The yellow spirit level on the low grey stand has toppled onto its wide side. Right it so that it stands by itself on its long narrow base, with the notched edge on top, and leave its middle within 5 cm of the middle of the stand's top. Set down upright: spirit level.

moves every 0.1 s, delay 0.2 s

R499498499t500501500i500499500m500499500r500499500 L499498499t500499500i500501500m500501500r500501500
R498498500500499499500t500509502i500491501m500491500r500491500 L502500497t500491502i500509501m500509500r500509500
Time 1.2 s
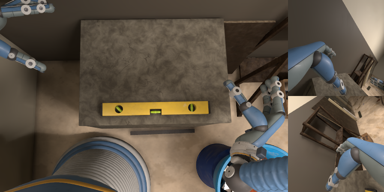C581 R595698292482520596595530512154t526483696i537667699m507668700r478668694e611585236 L425680325593536494482531407154t526517696i537333699m507332700r478331694e365569289

R497498501500497497500t500511502i500488501m500488500r500488500 L506501494500500501500t500489502i500512501m500512500r500512500
R495497503500493493500t500516501i500486501m500488500r500488500 L516505489500499503500t500484501i500514501m500512500r500512500
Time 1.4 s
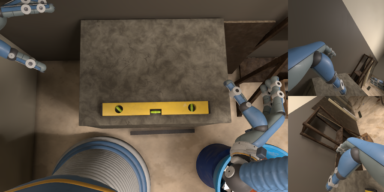C581 R595698292482520596595530512153t526485697i537664699m507665700r478666694e611585236 L425680325593536494481531407153t527515697i537336699m507335700r478334694e365569289

R493497505500489489500t500512500i500488500m500488500r500488500 L527508483499498506500t500488500i500512500m500512500r500512500
R491496507500486485500t500509500i500489500m500488500r500488500 L536511478499497508500t500491499i500511500m500512500r500512500
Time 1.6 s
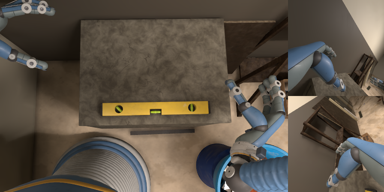C581 R595698292481520596595528513139t527492698i537656700m507658700r478658694e611585236 L426681325593537494481531407139t527508698i537344700m507342700r478342694e366569289

R489496509500484483500t500511500i500489500m500488500r500488500 L542513474498497509500t500489500i500511500m500512500r500512500
R487496510500483482500t500511500i500488500m500488500r500488500 L544514473498497509500t500488500i500512500m500512500r500512500
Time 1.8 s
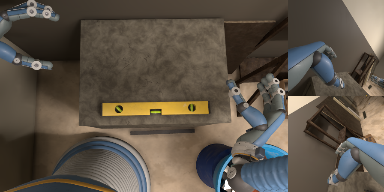C581 R594698293476522595596523519122t527501698i537648700m507651700r478651694e610585237 L430682322592539495482530406122t527499698i537352700m507349699r478349694e368568289

R487495511500483482500t500510500i500489500m500488500r500488500 L545515472498497510500t500488500i500511500m500512500r500512500
R486495511500482482500t500509500i500489500m500488500r500488500 L545515472499497510500t500490500i500511500m500512500r500512500
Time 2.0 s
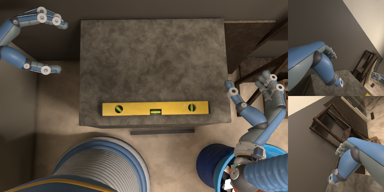C581 R592698294470524592595514527109t527507698i537641700m507643700r478643694e608585240 L437685319590544496482528406109t527493698i537359700m507357700r478356694e373567289

R486495511500482482500t500509500i500488500m500488500r500488500 L545516472499497511500t500491500i500512500m500512500r500512500e528494497
R486495511501482482500t500509500i500488500m500488500r500488500 L545517472499497511500t500490500i500505500m500510500r500510500e523497497
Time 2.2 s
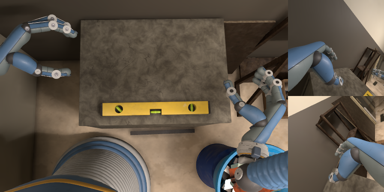C581 R590697296464528589593505536096t527513698i537634700m507635700r478635694e606585244 L444688315588548498483526405094t527485698i537366700m507365700r478364694e378565288

R486494511501482482500t500509500i500490500m500488500r500489500 L546517472498496511500t500492500i500505500m500505500r500505500e512500498
R486494511501483481500t500509500m500495500r500495500 L545518471498496511500t500498500i500503500m500503500r500503500e513502498
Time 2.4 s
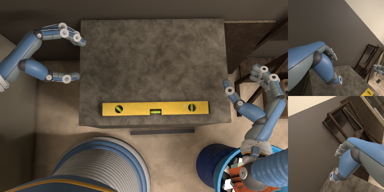C581 R587697297458532585589496546082t527519698i537626700m507628700r478628694e603584247 L451691311585553499483525405081t527480698i537374700m507372700r478372694e383564288

R486494511500483481500t500509500i500497500m500496500r500496500 L545518472498496511500t500498500i500503500e509505499
R485494511500483481500t500506499i500494499m500497499 L545518472498497512500t500496500i500504500m500503500e515506498
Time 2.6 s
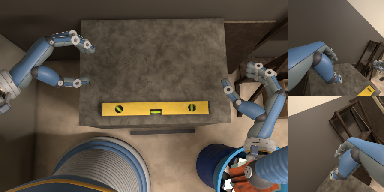C581 R584697299452537579582486556068t527526698i537619700m507620700r478620694e599583252 L459695306581559501485522404073t527475698i537376700m507376700r478375694e386564287

R485495511500482482500t500502500i500499500m500498500 L545519473497497512500t500498500i500501500m500501500e512508499
R485495511501482482500t500505499i500497500m500498500 L545520473497496513500e512513499
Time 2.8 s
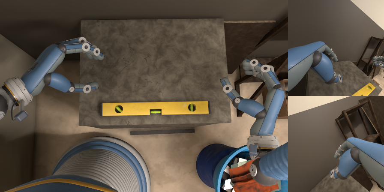C581 R583697301450541576576480562063t527530698i537618700m507619700r478620694e598582254 L464697303578563502486521403072t527475698i537377700m507377700r478376694e387565287

R485495511501482482500t500501500i500503500m500501500 L545521473497496513500i500499500m500499500e508518500
R484494512501482482500i500502500 L544522473497495514500i500499500e511523499
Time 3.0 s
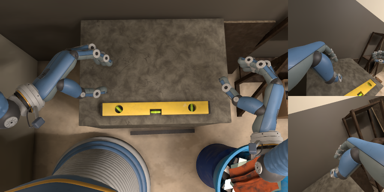C581 R580696302446548569565471570059t527531698i537616700m507617699r478619694e593580260 L473702298572569503487518403069t527473698i537378700m507378700r478376694e390566287

R484494512500482482500m500501500 L544522474498495515500e513528499
R484494512500482482500t500499500 L543524474498495515500e517532497
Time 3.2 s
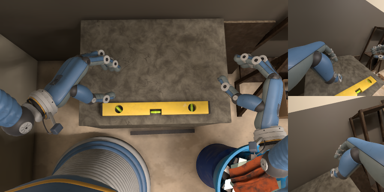C581 R578696304445552565557467575058t527533698i537616700m507617699r478619694e591579262 L478705295568573504488516402069t527473698i537378700m507377700r478376694e391568287

R484495511500482482500 L543525475497495516500e520536495
R483495511501483482500 L540527476497495517500e522540493
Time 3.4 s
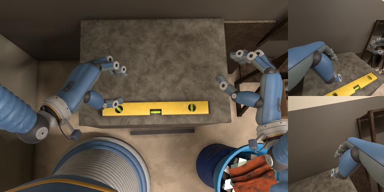C581 R576696305444557560546462580059t527533698i537618700m507618699r478619694e587577265 L484709291562579505490514402070t527473698i537378700m507377700r478376694e393572287

R483494511501483482500 L538527478497494517500e521543492
R482494511501482482500 L534528479497494517500e523547489
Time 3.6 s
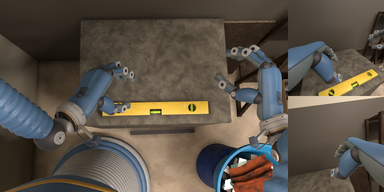C581 R574696307444563554534458584060t527532698i537618700m507618699r478619694e582575269 L491713288554584505492512401070t527473698i537378700m507377700r478376694e396577286

R483494512500482481500 L531528482497494517500e521551487
R482494512500482481500 L527528484497494517500e520552485
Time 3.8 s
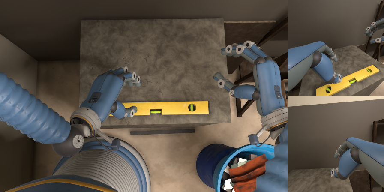C581 R571696308446568549522455587060t527532698i537618700m507618699r478619694e577573272 L496718284546589506494510401070t527473698i537378700m507377700r478376694e399583285

R482494512500482482500 L523528487497494517500e522552482
R482495511500483483500 L518528489497495515500e520550481
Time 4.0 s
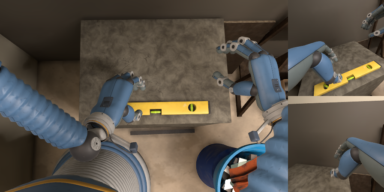C581 R569695310448574544509454588060t527532698i537618700m507618699r478619694e572570276 L501723282537593506497507400070t527473698i537378700m507377700r478376694e403590283

R483495510500484485500 L514528491498496512500e515549481
R484496510500488488500 L509525494499497508500e508545483
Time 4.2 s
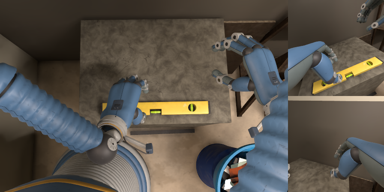C581 R566695312452579539496454589060t527532698i537618700m507618699r478619694e566568279 L504728280527596505500505400070t527473698i537377700m507377700r478376694e406597280

R483497509 L505520496e500538487
R486497507 L501514499e497528491
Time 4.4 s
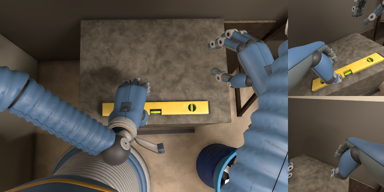C581 R564695313455583535485455588060t527532698i537618700m507618699r478619694e560566282 L506732279520598504502503400070t527473698i537377700m507377700r478376694e409605278

R490497504501499499500
hold
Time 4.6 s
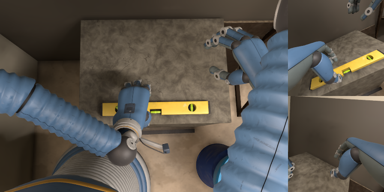C581 R562695315458585532479456587060t527532698i537618700m507618699r478619694e555564283 L506736278517598504503503400070t527473698i537377700m507377700r478376694e410611275

L499499499
hold
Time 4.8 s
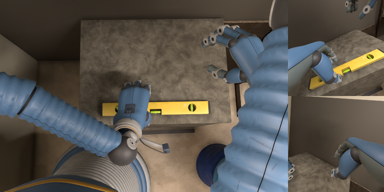C581 R561695315458585532478456587060t527532698i537618700m507618699r478619694e554563284 L506737278517598504503504400070t527473698i537377700m507377700r478376694e409614274

hold
hold
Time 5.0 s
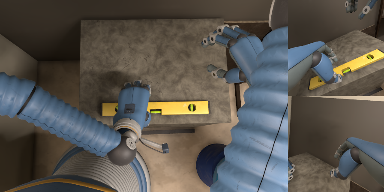C581 R560695316458585533478456587060t527532698i537618700m507618699r478619694e553563284 L506737278518598504503504400070t527473698i537377700m507377700r478376694e408615274

hold
hold
R499496498 L498497499
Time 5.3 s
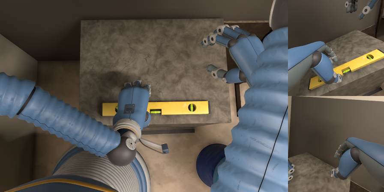C581 R560695316458584533479455587060t527532698i537618700m507618699r478619694e554564284 L506737278518598504503504400070t527473698i537377700m507377700r478376694e408615274

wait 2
L499498499
hold
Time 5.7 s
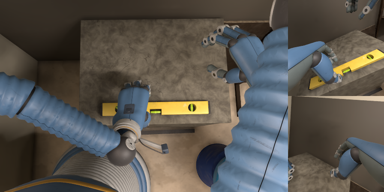C581 R560694315458584533479455587060t527532698i537618700m507618699r478619694e554563284 L506737278518598504503504400070t527473698i537377700m507377700r478376694e408614275

hold
L500499499
L499501499e498509497
L499504499e496516495
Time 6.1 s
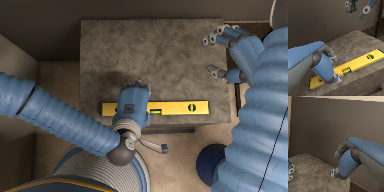C581 R560694315458584533479455587060t527532698i537618700m507618699r478619694e554563284 L506737278518598504503504400070t527473698i537377700m507377700r478376694e408614275

L499506499e492520494
L499506499e492521494
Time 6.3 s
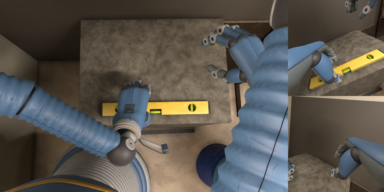C581 R560694315458584533479455587060t527532698i537618700m507618699r478619694e554563284 L506737278518598504503504400070t527473698i537377700m507377700r478376694e408615274

L499506499e492520494
L499506499e492521493
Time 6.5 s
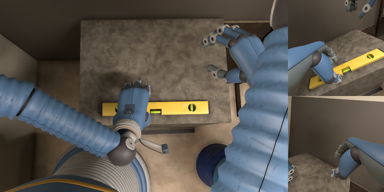C581 R560694315458584533479455587060t527532698i537618700m507618699r478619694e554563284 L506739278518598504503504400070t527473698i537377700m507377700r478376694e407617274

L499506500e493520493
L499506499e494518493
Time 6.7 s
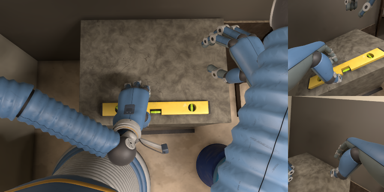C581 R560694315458584533479455587060t527532698i537618700m507618699r478619694e554563284 L506740278518598504503504400070t527473698i537377700m507377700r478376694e405622273

L499506500e497514494
L499507499
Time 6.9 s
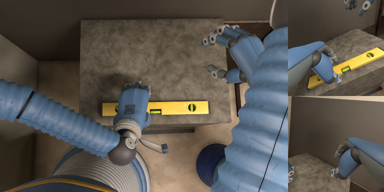C581 R560694315458584533479455587060t527532698i537618700m507618699r478619694e554563284 L506741278518598504503504400070t527473698i537377700m507377700r478376694e404623272

L499506499
L499506499
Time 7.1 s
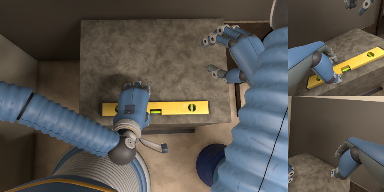C581 R560694315458584533479455587060t527532698i537618700m507618699r478619694e554563284 L506742278518598504503504400070t527473698i537377700m507377700r478376694e403625271

L499506499
L499507499
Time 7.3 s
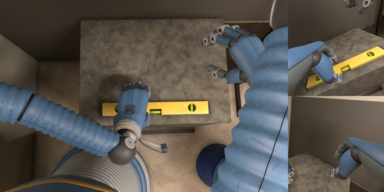C581 R560694315458584533479455587060t527532698i537618700m507618699r478619694e554563284 L506743278518598504503504400070t527473698i537377700m507377700r478376694e403627271

L499506499
L499506499
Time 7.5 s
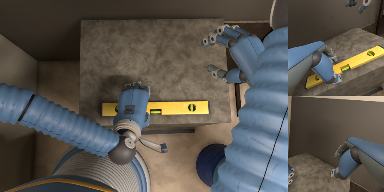C581 R560694315458584533479455587060t527532698i537618700m507618699r478619694e554563284 L506745278518598504503504400070t527473698i537377700m507377700r478376694e403627270

L499506499
L499498499
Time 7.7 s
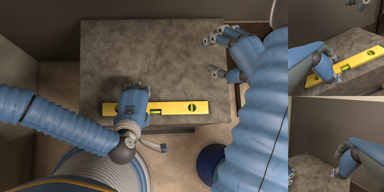C581 R560694315458584533479455587060t527532698i537618700m507618699r478619694e554563284 L506746278518598504503504400070t527473698i537377700m507377700r478376694e403628270

hold
hold
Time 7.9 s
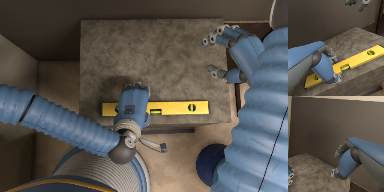C581 R560694315458584533479455587060t527532698i537618700m507618699r478619694e554563284 L506746278518598504503503400070t527473698i537377700m507377699r478376694e403628270

hold
hold
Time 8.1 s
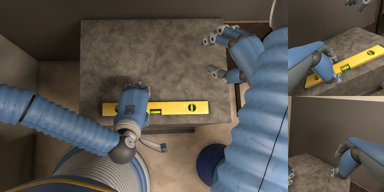C581 R560694315458584533479455587060t527532698i537618700m507618699r478619694e554563284 L506746278518598504503503400070t527473698i537377700m507377699r478376694e403628270

Lt499501500
Lt500495500i500506500m500505500r500505500
hold
Lt500495500i500506500m500505500r500505500
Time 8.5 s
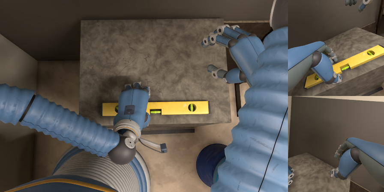C581 R560694315458584533479455587060t527532698i537618700m507618699r478619694e554563284 L506745278518598504503504400070t526473698i537378700m507377699r478376694e403628270

Lt500496500i500506500m500505500r500505500
Lt500496500i500506500m500505500r500505500
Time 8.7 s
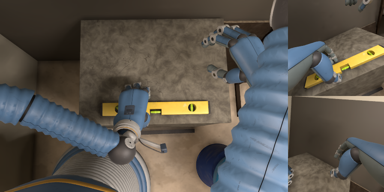C581 R560694315458584533479455587060t527532698i537618700m507618699r478619694e554563284 L506745278518598504503504400063t527470698i537382700m507381699r478380694e403628270

Lt500496500i500506500m500505500r500505500
Lt500501500i500506500m500505500r500505500
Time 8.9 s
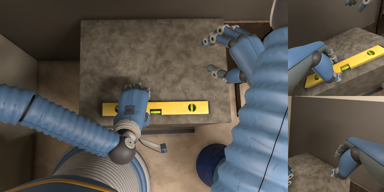C581 R560694315458584533479455587060t527532698i537618700m507618699r478619694e554563284 L506745278518598504503504400058t527468698i537385700m507383699r478382694e403628270

Li500506500m500505500r500505500
Li500501500m500505500r500505500
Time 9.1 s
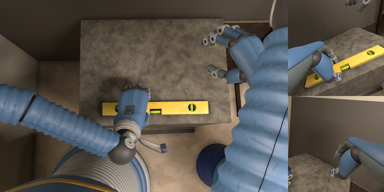C581 R560694315458584533479455587060t527532698i537618700m507618699r478619694e554563284 L506745278518598504503504400052t527466698i537389700m507386699r478386694e403628270

Lm500505500r500505500
Lm500505500r500505500
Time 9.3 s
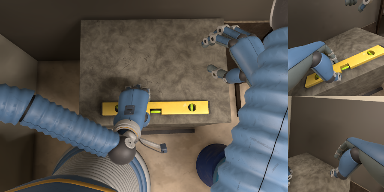C581 R560694315458584533479455587060t527532698i537618700m507618699r478619694e554563284 L506745278518598504503504400051t527468698i537392700m507390699r478389694e403628270

Lt500493499i500505499m500501500r500506500
Lt501480496i500512497m500503498r500502499
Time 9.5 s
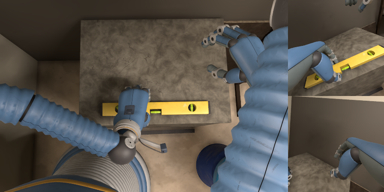C581 R560694315458584533479455587060t527532698i537618700m507618699r478619694e554563284 L506745278518598504503504400051t527469698i537392700m507392700r478392694e403628270

Lt502467493i500518495m500506497r500504499
L499495500t502464491i500518495m500508497r500505499
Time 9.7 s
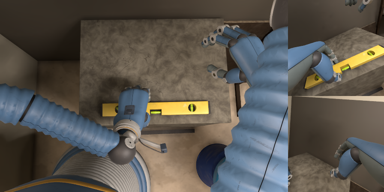C581 R560694315458584533479455587060t527532698i537618700m507618699r478619694e554563284 L506745278518598504503504400050t527469698i537392700m507394700r478394694e403628270

L499488500500499500500i500519495r500504499
L499482502497497499500r500505499
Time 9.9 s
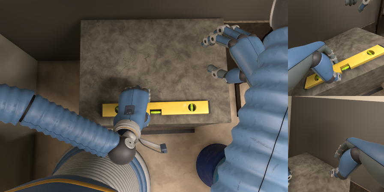C581 R560694315458584533479455587060t527532698i537618700m507618699r478619694e554563284 L506746278518598504502504400046t527466698i537394699m507394699r478394694e403628270

L499478503492494497500
R498498497 L499477506486490495500m500509497
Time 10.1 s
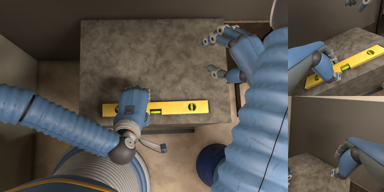C581 R560694315458584533479455587060t527532698i537618700m507618699r478619694e554563284 L506745278518598504503504400046t527466698i537394700m507394699r478394694e403627270

R495499495501499500500 L498476508482488493500
R489502489503497501500 L497477510480486492500e471496510
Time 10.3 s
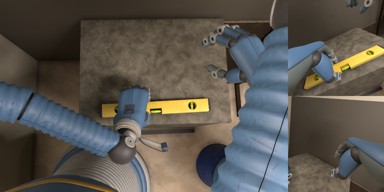C581 R560694315458584533479455587060t527532698i537618700m507618699r478619694e554563284 L506742278518598502505502400046t527465698i537394700m507394699r478395694e402626271

R481506482505495501500 L497478511480486491500
R475509476506494502500e512524497 L497479512480486491500
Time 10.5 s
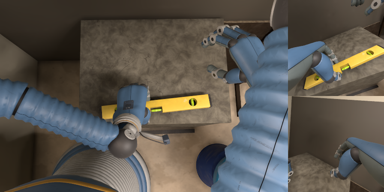C581 R560694315457584533478455587060t527532698i537618700m507618699r478619694e554563284 L506739279521598495511492401046t528465698i537394700m507394699r478395694e399624273

R470512472508492503500e526521491 L497480513480486491500
R468514471509491504500e538521485 L497481514480486491500
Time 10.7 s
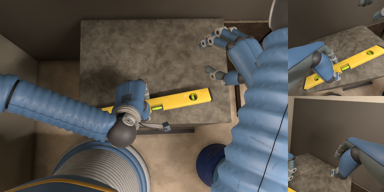C581 R558695313456583534477453585060t527532698i537618700m507618699r478619694e554565284 L506736280526596486518481404046t528465698i537394700m507394699r478395694e394624275

R468515472510489504500e542524482 L497481515480485491500
R470516475510489505500e540528481 L497482516480485491500e484503502
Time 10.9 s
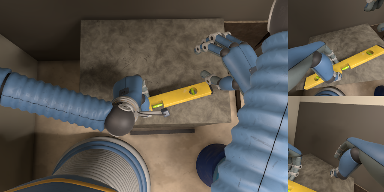C581 R554697309455582535474450583060t527532698i537618700m507618699r478619694e556568283 L506733282531592478524470408045t528465698i537394700m507394699r478395694e390624276

R472517479510488505500e537531481 L497483517480485491500e479506500
R474517484510488505500e533533481 L496484518480486491500t499466492i499521494
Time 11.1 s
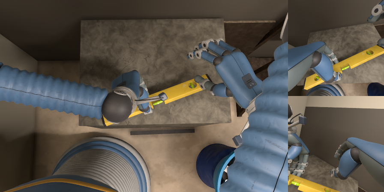C581 R549699305452579537471445579060t527532698i537618700m507618699r478619694e562571281 L506731283537588470530459414045t528465698i537394700m507394699r478395694e386624277

R477518489510488505500e528536482 L496485519480486491500
R481518493510489504500e520538485 L496485519481486491500
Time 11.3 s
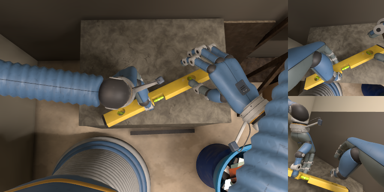C581 R544702302448576539468440574060t527532698i537618700m507618699r478618694e568575278 L506728286543583464535448422045t528465698i537393700m507394699r478395694e383624277

R485517498510490504500e513537488 L497486519483487492500
R489514500508491503500e511531489 L497488516486489493500
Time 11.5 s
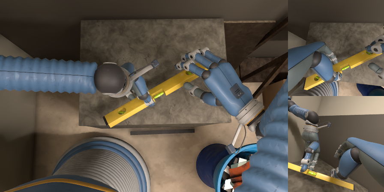C581 R540705300443572539465436568060t527532698i537618700m507618699r478618694e573580275 L506726288549577458538438431045t528465698i536393700m507394699r478395694e380625277

R493510502506493502500e509523491 L498491512490492495500
R496506501e510516491 L498493508493494496500
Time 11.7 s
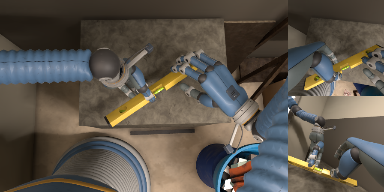C581 R537708300439569540463431562060t527532698i537618700m507618699r478618694e575585273 L506723291555570455540430441045t528465698i536393700m507394699r478395694e377626276

R498502500502498500500 L499495504497497497500
hold
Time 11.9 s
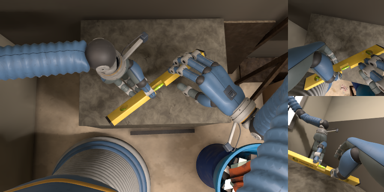C581 R535710300436566540461428557060t527532698i537618700m507618699r478618694e577589272 L506722293559565453541425448045t528465698i536393700m507394699r478395694e376627276

hold
Lt498467491r501505499
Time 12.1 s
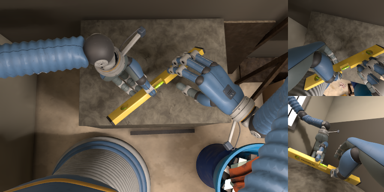C581 R535711300435565539460427556060t527532698i537618700m507618699r478618694e578591271 L506721294561563452541423452045t528465698i536393700m507394699r478395694e375628276

hold
hold
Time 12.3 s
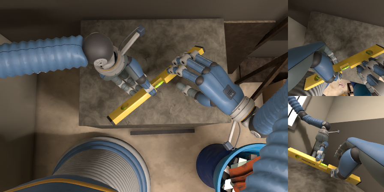C581 R535711300435565540460427555060t527532698i537618700m507618699r478618694e578591270 L506721295562562452541423452045t528465698i536393700m507394699r478395694e375628275

R496502500499500501500t500505500i500495500m500495500r500495500
R493506502497500502500
R488513504495499502500i500495500r500495500
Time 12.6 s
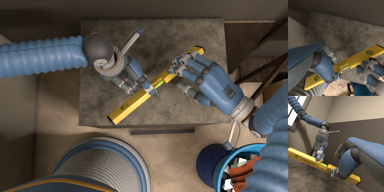C581 R535711300435565540460427556060t527532698i537618700m507618699r478618694e578590270 L506721295562563452541423452045t528465698i536393700m507394699r478395694e375628275

R485517506494499502500t500503500i500495500m500495500r500495500
R484520507t500503500i500495500r500495500 Lt497467491
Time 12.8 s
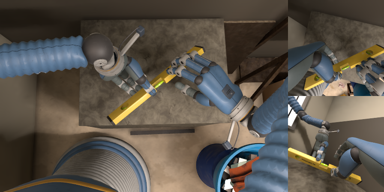C581 R534712301435565539461427557052t527536698i537613700m507614699r478614694e578591270 L506721294562563452541423451045t528465698i536393700m507394699r478395694e375628275

R485521508498500501500t500503500i500495500m500495500r500495500
R488517507t500503500i500495500m500495500r500495500
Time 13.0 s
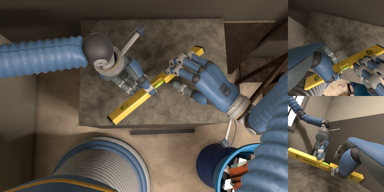C581 R532715302433565536462429559048t527537698i537611700m507611699r478611694e577593271 L506721295562563452541423451045t528465698i536393700m507394699r478395694e375628275

R492512505t500504500i500495500r500495500
R495506502i500495500m500495500r500495500
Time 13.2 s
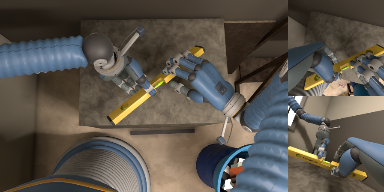C581 R529719304432565535462429559042t527540698i537607700m507608699r478607694e574598272 L506721295562563452541423451045t528465698i536393700m507394699r478395694e375628275

R497502501t499504500i500495500m500496500r500495500
Rt499504500i500495500m500495500r500495500
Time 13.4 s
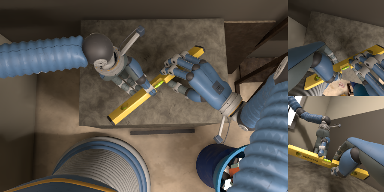C581 R528721304432565535462429559038t527541698i537604700m507606699r478605694e574599271 L506721295562563452541423451045t528465698i536393700m507394699r478395694e375628275

Rt500504500i500495500m500495500r500495500
Rt500504500i500495500m500495500r500495500 Lt496467492
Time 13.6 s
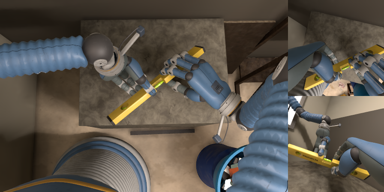C581 R528721304433565535462429559031t526544698i537600700m507602699r478601694e573600272 L506721295562563452541423451045t528465698i536393700m507394699r478395694e375628275

Rt500504500i500495500m500495500r500495500
Rt500505500i500495500m500495500r500495500
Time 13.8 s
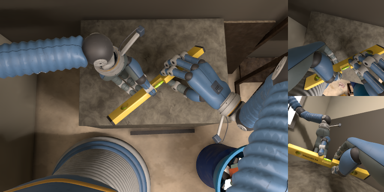C581 R528721304433565535462429559027t526546698i537598700m507600699r478599694e573600272 L506721295562563452541423451045t528465698i536393700m507394699r478395694e375628275

Rt500505500i500495500m500495500r500495500
Rt500499500i500499500m500495500r500500499
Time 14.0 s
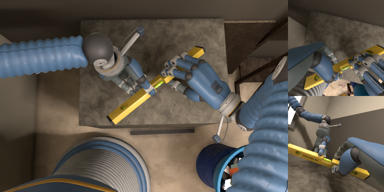C581 R528721304433565535462429559022t527548698i537595700m507597699r478596694e573600272 L506721295562563452541423451045t527465698i536393700m507394699r478395694e375628275

Rt500502500i500498500m499500500r500499499
Rt501515496i500492497m500498498r500498499
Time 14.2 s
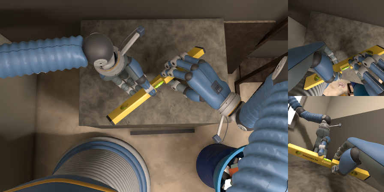C581 R528721304433565535462429559020t527549698i537594700m507594700r478594694e573600272 L506722295562563452541423452045t527465698i536393700m507394699r478395694e375628275

Rt502527492i500486495m500495497
Rt503535488i499481493m501491496r500496499
Rt503533489r500495498
Rt503533489i499481493
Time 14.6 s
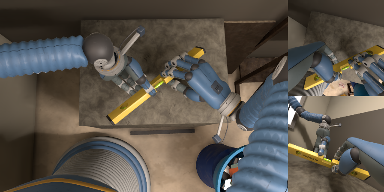C581 R528721304433565535462429559017t527551698i537593700m507594699r478594694e573600272 L506721295562563452541423452045t527465698i536393700m507394699r478395694e375628275

hold
L499498498t496475494i500516496m501506498r500504499
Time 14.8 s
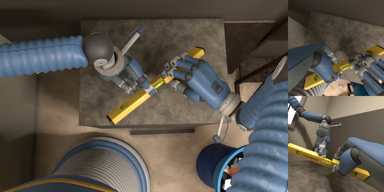C581 R528721304433565535462429559016t527551698i536593700m507593699r478594693e573600272 L506721295562563452541423451045t527465698i536393700m507394699r478395694e375628275

L499498499t499491499i500505499m500502500r500502500
Lt500501500i500499500m500499500r500499500
L498497500t500502500i500498500m500498500r500498500
Lt500503500i500497500m500497500r500496500
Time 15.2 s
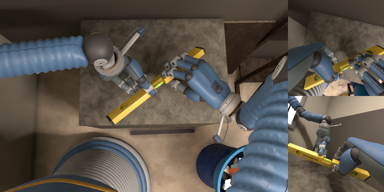C581 R528721304433565535462429559016t527551698i537592700m507593699r478594693e573600272 L506721295562563452541423451048t527467698i536392700m507393699r478395694e375628275

L498497500t500504500i500496500m500496500r500496500
L497496501t500510500i500485500m500488500r500482499
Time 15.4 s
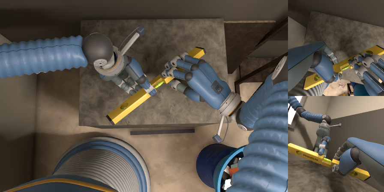C581 R528722304433565535462429559016t527551698i537592700m507593699r478593693e573600272 L506721295562563452541423451050t527467698i536391700m507392699r478393694e375628275

L494493504t499516500i500478499m500475500r501484500
L490489509501500501500t499513500i501481499m500479500r500483500
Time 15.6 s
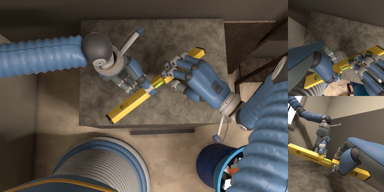C581 R528722304433565535462429559016t527551698i537592700m507593699r478593693e573600272 L506721295562562453540423451056t527470698i536388700m507389699r478390694e375628276

L486483512505502502500t500507500m500488500r500488500
R499497499499500500500 L485478512510505503500i500498500m500498500
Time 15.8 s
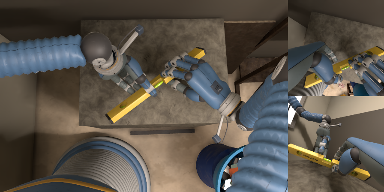C581 R528722304433565535462429559016t527551698i537592700m507593699r478593693e573600272 L505720295562562453541423451082t527480698i536372700m507373700r478376694e374628276

R499497501498502500500 L485476509515508505500
R499498504496504499500 L486476506519510506500t500499500
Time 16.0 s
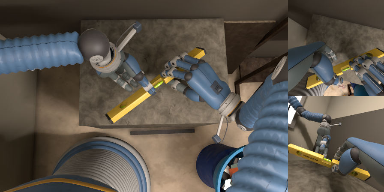C581 R528722304433565535462429559016t527551698i537592700m507593699r478593693e573600272 L503718298561564454541424449091t526484698i537367699m507366700r478369694e373626276

R499499510493507497500 L487476504521511507500e498476511
R499501515489510496500 L486477501522511507500
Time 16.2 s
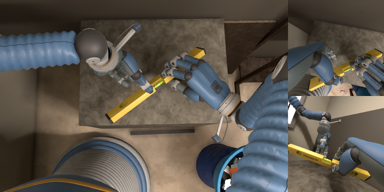C581 R528722305434566535462430560016t527551698i537592700m507593699r478593693e573600272 L501715300558569457540430441091t527484698i537367700m507367700r478366694e371622278

R499501519487513495500 L487478498522512507500
R499503520485515494500 L487478496522512507500
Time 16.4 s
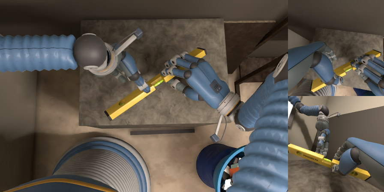C581 R528722306436568535464432564016t527551698i537592700m507593699r478593693e573599272 L499712301553576462539439431090t527483698i537367700m507367700r478366694e370618280

R499504519484516494500 L487478493521512507500
R499505517484516494500 L486478491521511507500
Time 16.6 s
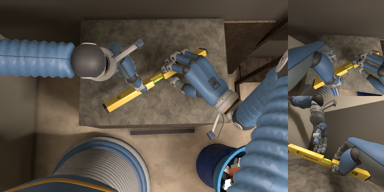C581 R528723309440572535466438571016t527551698i537592700m507593699r478593693e572595273 L496709301548582469537449422090t527483698i537367700m507367700r478366694e369615282

R499506515484516494500 L486478489521511507500e504480506
R498507514485516493500 L485478487521511508500e505482505
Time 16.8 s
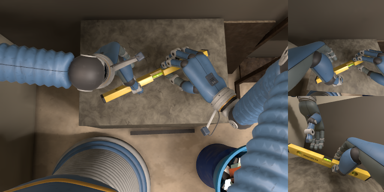C581 R528725313446577533471446579016t527551698i537592700m507593699r478593693e571590275 L494706301543587477533461414090t527483698i537367700m507367700r478366694e369611283

R498508513485516493500 L485479484521512508500
R498509512485516493500 L485478483522512508500
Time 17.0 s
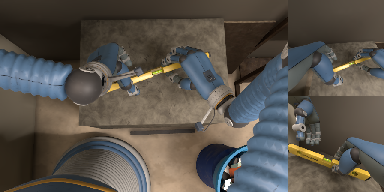C581 R529727316452583530478456587016t527551698i537592700m507593699r478593693e569584277 L491702300538592487529475407090t527483698i537367700m506367700r478366694e369606285

R498510510484516493500 L485479480522512508500
R498510509484516494500 L485479479521511508500
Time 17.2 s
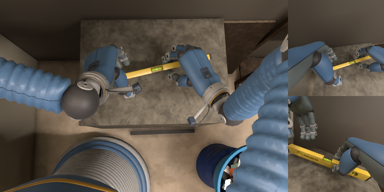C581 R529729317457586528483462591016t527551698i537592700m507592699r478592693e568582278 L489700298535594494525485404090t527483698i537367700m507367700r478366694e369604285

R498510506485515494500 L485480478519510507500
R498510505487513495500 L486482479517509506500
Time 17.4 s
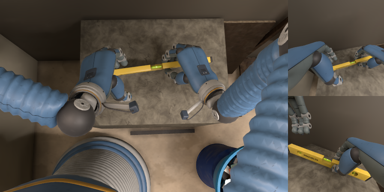C581 R529731319462589524490470595016t527551698i537592700m507592699r478592693e565579280 L487697296531595504519498402090t527483698i537367700m507367700r478366694e370601286

R498511502491509496500 L489486482513507505500e511493501
R498510501 L492491487509505504500
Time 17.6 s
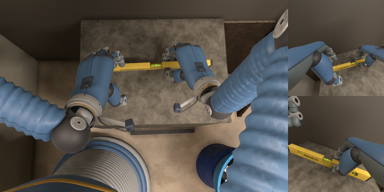C581 R529733320466592519497478598016t527551698i537592700m507592699r478592693e562576281 L484694294528595513514509401090t527483698i537367700m507367700r478366694e372598286

R499507500 L495495492505503503500
hold
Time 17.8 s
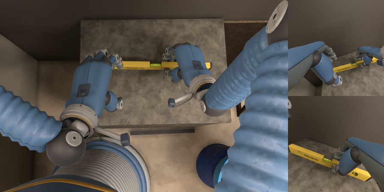C581 R529736320469594516502484599016t527551698i537592700m507592699r478592693e558574283 L482692291527594519510517402090t527483698i537367700m507367700r478366694e374597287

L499498498
hold
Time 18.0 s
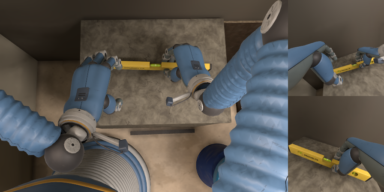C581 R529737320470594516503484599016t527551698i537592700m507592699r478592692e557575283 L482691290526594521508520402090t527483698i537367700m507367700r478366694e375596287

hold
hold
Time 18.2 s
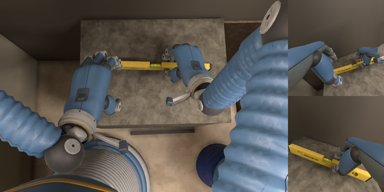C581 R529738320470594516502484599016t527551698i537592700m507592699r478592692e557576283 L482691290526594522507520402090t527483698i537367700m507367700r478366694e376596287

Rt502534488i500480493m500494498r501498500
R499496499
hold
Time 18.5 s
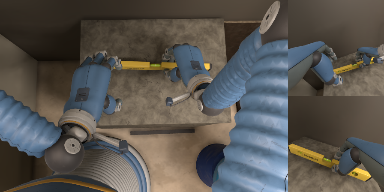C581 R529738320470594516502484599016t527551698i537592700m507592699r478592692e557576283 L482691290525594521507520402090t527483698i537367700m507367700r478366694e376596287

hold
R499498499
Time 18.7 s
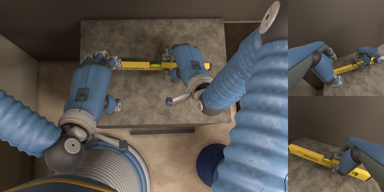C581 R529738320470594516502484599016t527551698i537592700m507593699r478593693e557576283 L482691290525594521507520402090t527483698i537367700m507367700r478366694e376596287

R499500499
R499502500499500501500
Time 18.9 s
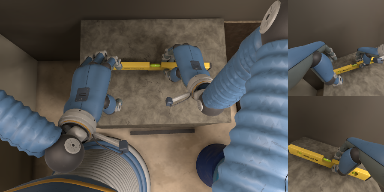C581 R529737320470594516502484599016t527551698i538592700m507593699r478593693e557576283 L482691290525594521507520402090t527483698i537367700m507367700r478366694e376596287

R500503500
R500503500
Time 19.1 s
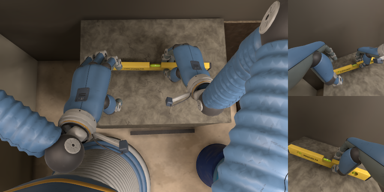C581 R529738320470594516502484599016t527551698i538592700m507593699r478593693e557576283 L482691290525594521507520402090t527483698i537367700m507367700r478366694e376596287

R500503499499500501500
R500503499
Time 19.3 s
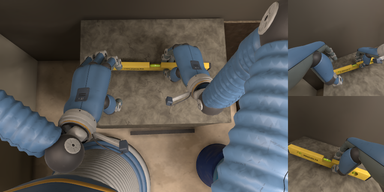C581 R529739320470594515502485599016t527551698i538592700m507593699r478593693e557576283 L482691290525594521507520402090t527483698i537367700m507367700r478366694e376596287

R499503499
R499503499
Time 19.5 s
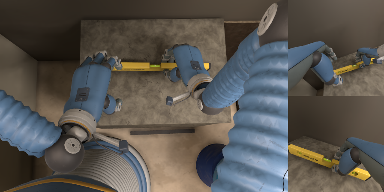C581 R529740320470594514502486599016t527551698i538592700m507593699r478593693e557577283 L482691290525594521507520402090t527483698i537367700m507367700r478366694e376596287

R499503499
R499504499
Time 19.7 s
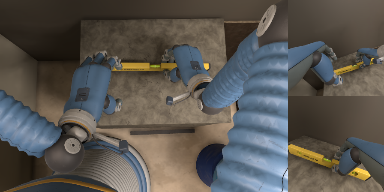C581 R529741320470594514502486599016t527551698i538592700m507593699r478593693e557578283 L482691290525594521507520402090t527483698i537367700m507367700r478366694e376596287

R500504499
R500503499
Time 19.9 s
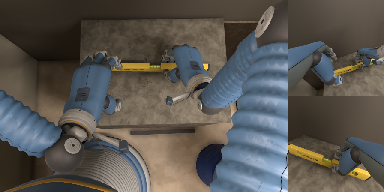C581 R529742320470594514502486599016t527551698i538592700m507593699r478593693e557579283 L482691290525594521507520402090t527483698i537367700m507367700r478366694e376596287

hold
hold
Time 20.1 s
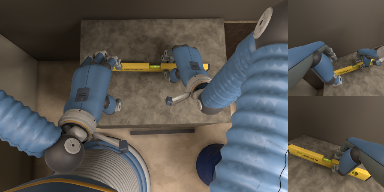C581 R529742320470594514502486599016t527551698i538592700m507593699r478593693e556580283 L482691290525594521507520402090t527483698i537367700m507367700r478366694e376596287

hold
R500498499
hold
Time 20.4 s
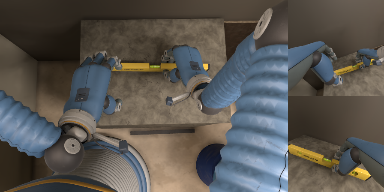C581 R529742320470594514502486599016t527551698i538592700m507593699r478593693e557580283 L482691290525594521507520402090t527483698i537367700m507367700r478366694e376596287

hold
Ri498480492r500496498
hold
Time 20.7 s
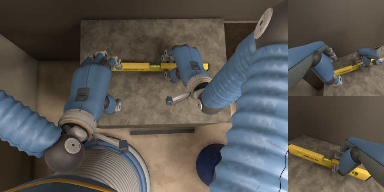C581 R529742321470594514502486599016t527551698i538593700m507593699r478593693e557580283 L482691290525594521507520402090t527483698i537367700m507367700r478366694e376596287

R499499498
Rt500517495i500489496m500497499r500498500
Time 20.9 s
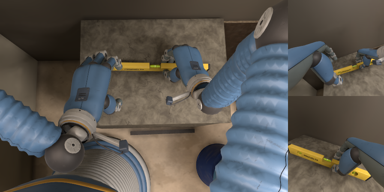C581 R529742320470594514502486599016t527551698i537593700m507593699r478592693e557580283 L482691290525594521507520402090t527483698i537367700m507367700r478366694e376596287

Rt501500500i501500500m501500500r500501500
R499500498t500498500i501501500m500502500r500502500
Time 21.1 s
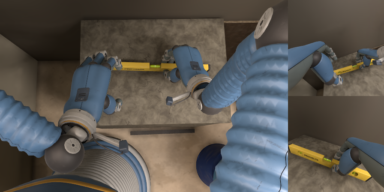C581 R529742320469594514502486599016t527551698i536593700m507593699r478592693e557580283 L482691290525594521507520402090t527483698i537367700m507367700r478366694e376596287

R499501498t500497500i501502500m500503500r500504500
Rt500497500i500503500m500504500r500504500
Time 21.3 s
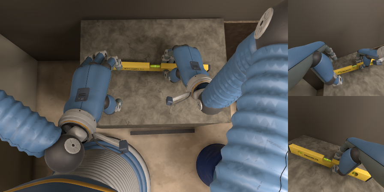C581 R529742320469594514502486599018t527550698i537594700m507593699r478593693e557580283 L482691290525594521507520402090t527483698i537367700m507367700r478366694e376596287

R499499499t499493500i500510500m500508500r500509500
R499494500t499487500i500521500m500516501r500514500
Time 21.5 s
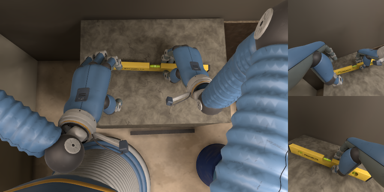C581 R529743320469594514502486599022t527548698i537596700m507595699r478595693e557580283 L482691290525594521507520402090t527483698i537367700m507367700r478366694e376596287

R499487500t499481500i500521499m500522500r500523501
R500476499t500476500i500524499m500523500
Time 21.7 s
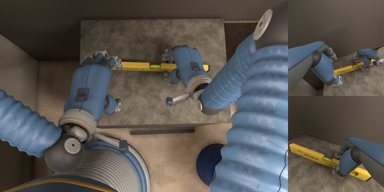C581 R529743320469594514502486599031t527544698i537601700m507600699r478600693e557581283 L482691290525594521507520402090t527483698i537367700m507367700r478366694e376596287

R501462497t500480500i500519500m500520500r500522500
R503450494t500489500i500513500m500514500r500516500
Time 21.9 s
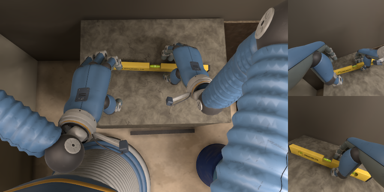C581 R529741320469594515503486599058t526532698i537617700m507615699r478615694e557580283 L482691290525594521507520402090t527483698i537367700m507367700r478366694e376596287

R505442491
R508440486r500504500
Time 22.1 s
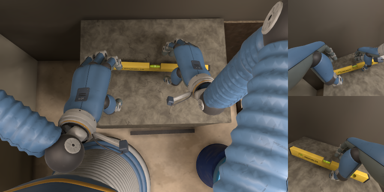C581 R529736320469594515503485599085t526519698i537630700m507628700r478626694e557576283 L482691290525594521507520402090t527483698i537367700m507367700r478366694e376596287

R512441480
R515447475
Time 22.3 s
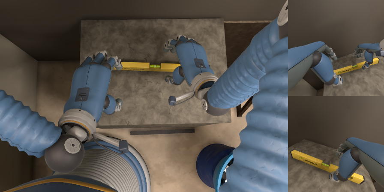C581 R530727319470594515503485599090t526517698i537633700m507632699r478633694e559567282 L482691290525594521507520402090t527483698i537367700m507367700r478366694e376596287

R517455471
R516466472
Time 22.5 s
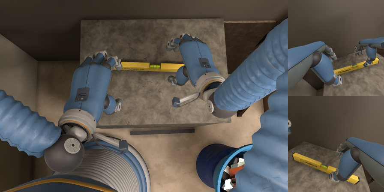C581 R532718316470594515503485599090t526517698i537633700m507633699r478634694e561559280 L482691290525594521507520402090t527483698i537367700m507367700r478366694e376596287

R513477477
R508486484
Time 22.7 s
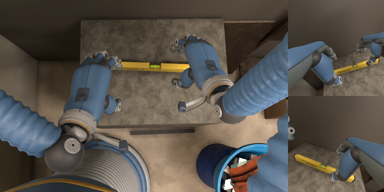C581 R535712312470594515503485599090t526517698i537633700m507633699r478634694e563551278 L482691290525594521507520402090t527483698i537367700m507367700r478366694e376596287

hold
hold
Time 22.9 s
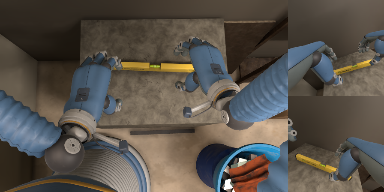C581 R537708308470594515503485599090t526517698i537633700m507633699r478634694e566547275 L482691290525594521507520402090t527483698i537367700m507367700r478366694e376596287

hold
hold
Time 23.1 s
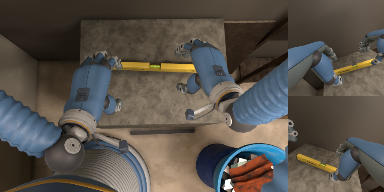C581 R538707307469594515503485599090t526517698i537633700m507633699r478634694e567546274 L482691290525594521507520402090t527483698i537367700m507367700r478366694e376596287

hold
hold
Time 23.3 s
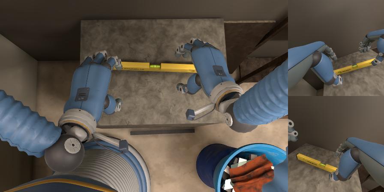C581 R538707307469594514503486599090t526517698i537633700m507633699r478634694e567546274 L482691290525594521507520402090t527483698i537367700m507367700r478366694e376596287

hold
R500499499
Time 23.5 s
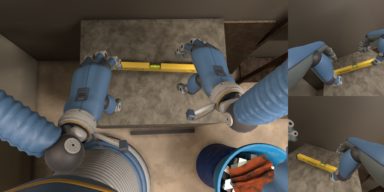C581 R538707307469594514503486599090t526517698i537633700m507633699r478634694e567546274 L482691290525594521507520402090t527483698i537367700m507367700r478366694e376596287

hold
hold
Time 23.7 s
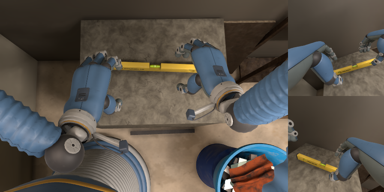C581 R538707307469594514503486599090t526517698i537633700m507633699r478634694e567546274 L482691290525594521507520402090t527483698i537367700m507367700r478366694e376596287

hold
hold
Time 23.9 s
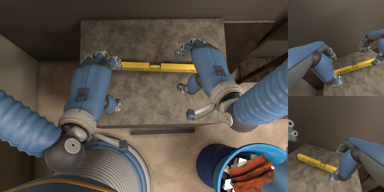C581 R538707307469594514502486599090t526517698i537633700m507633699r478634694e567546274 L482691290525594521507520402090t527483698i537367700m507367700r478366694e376596287

done
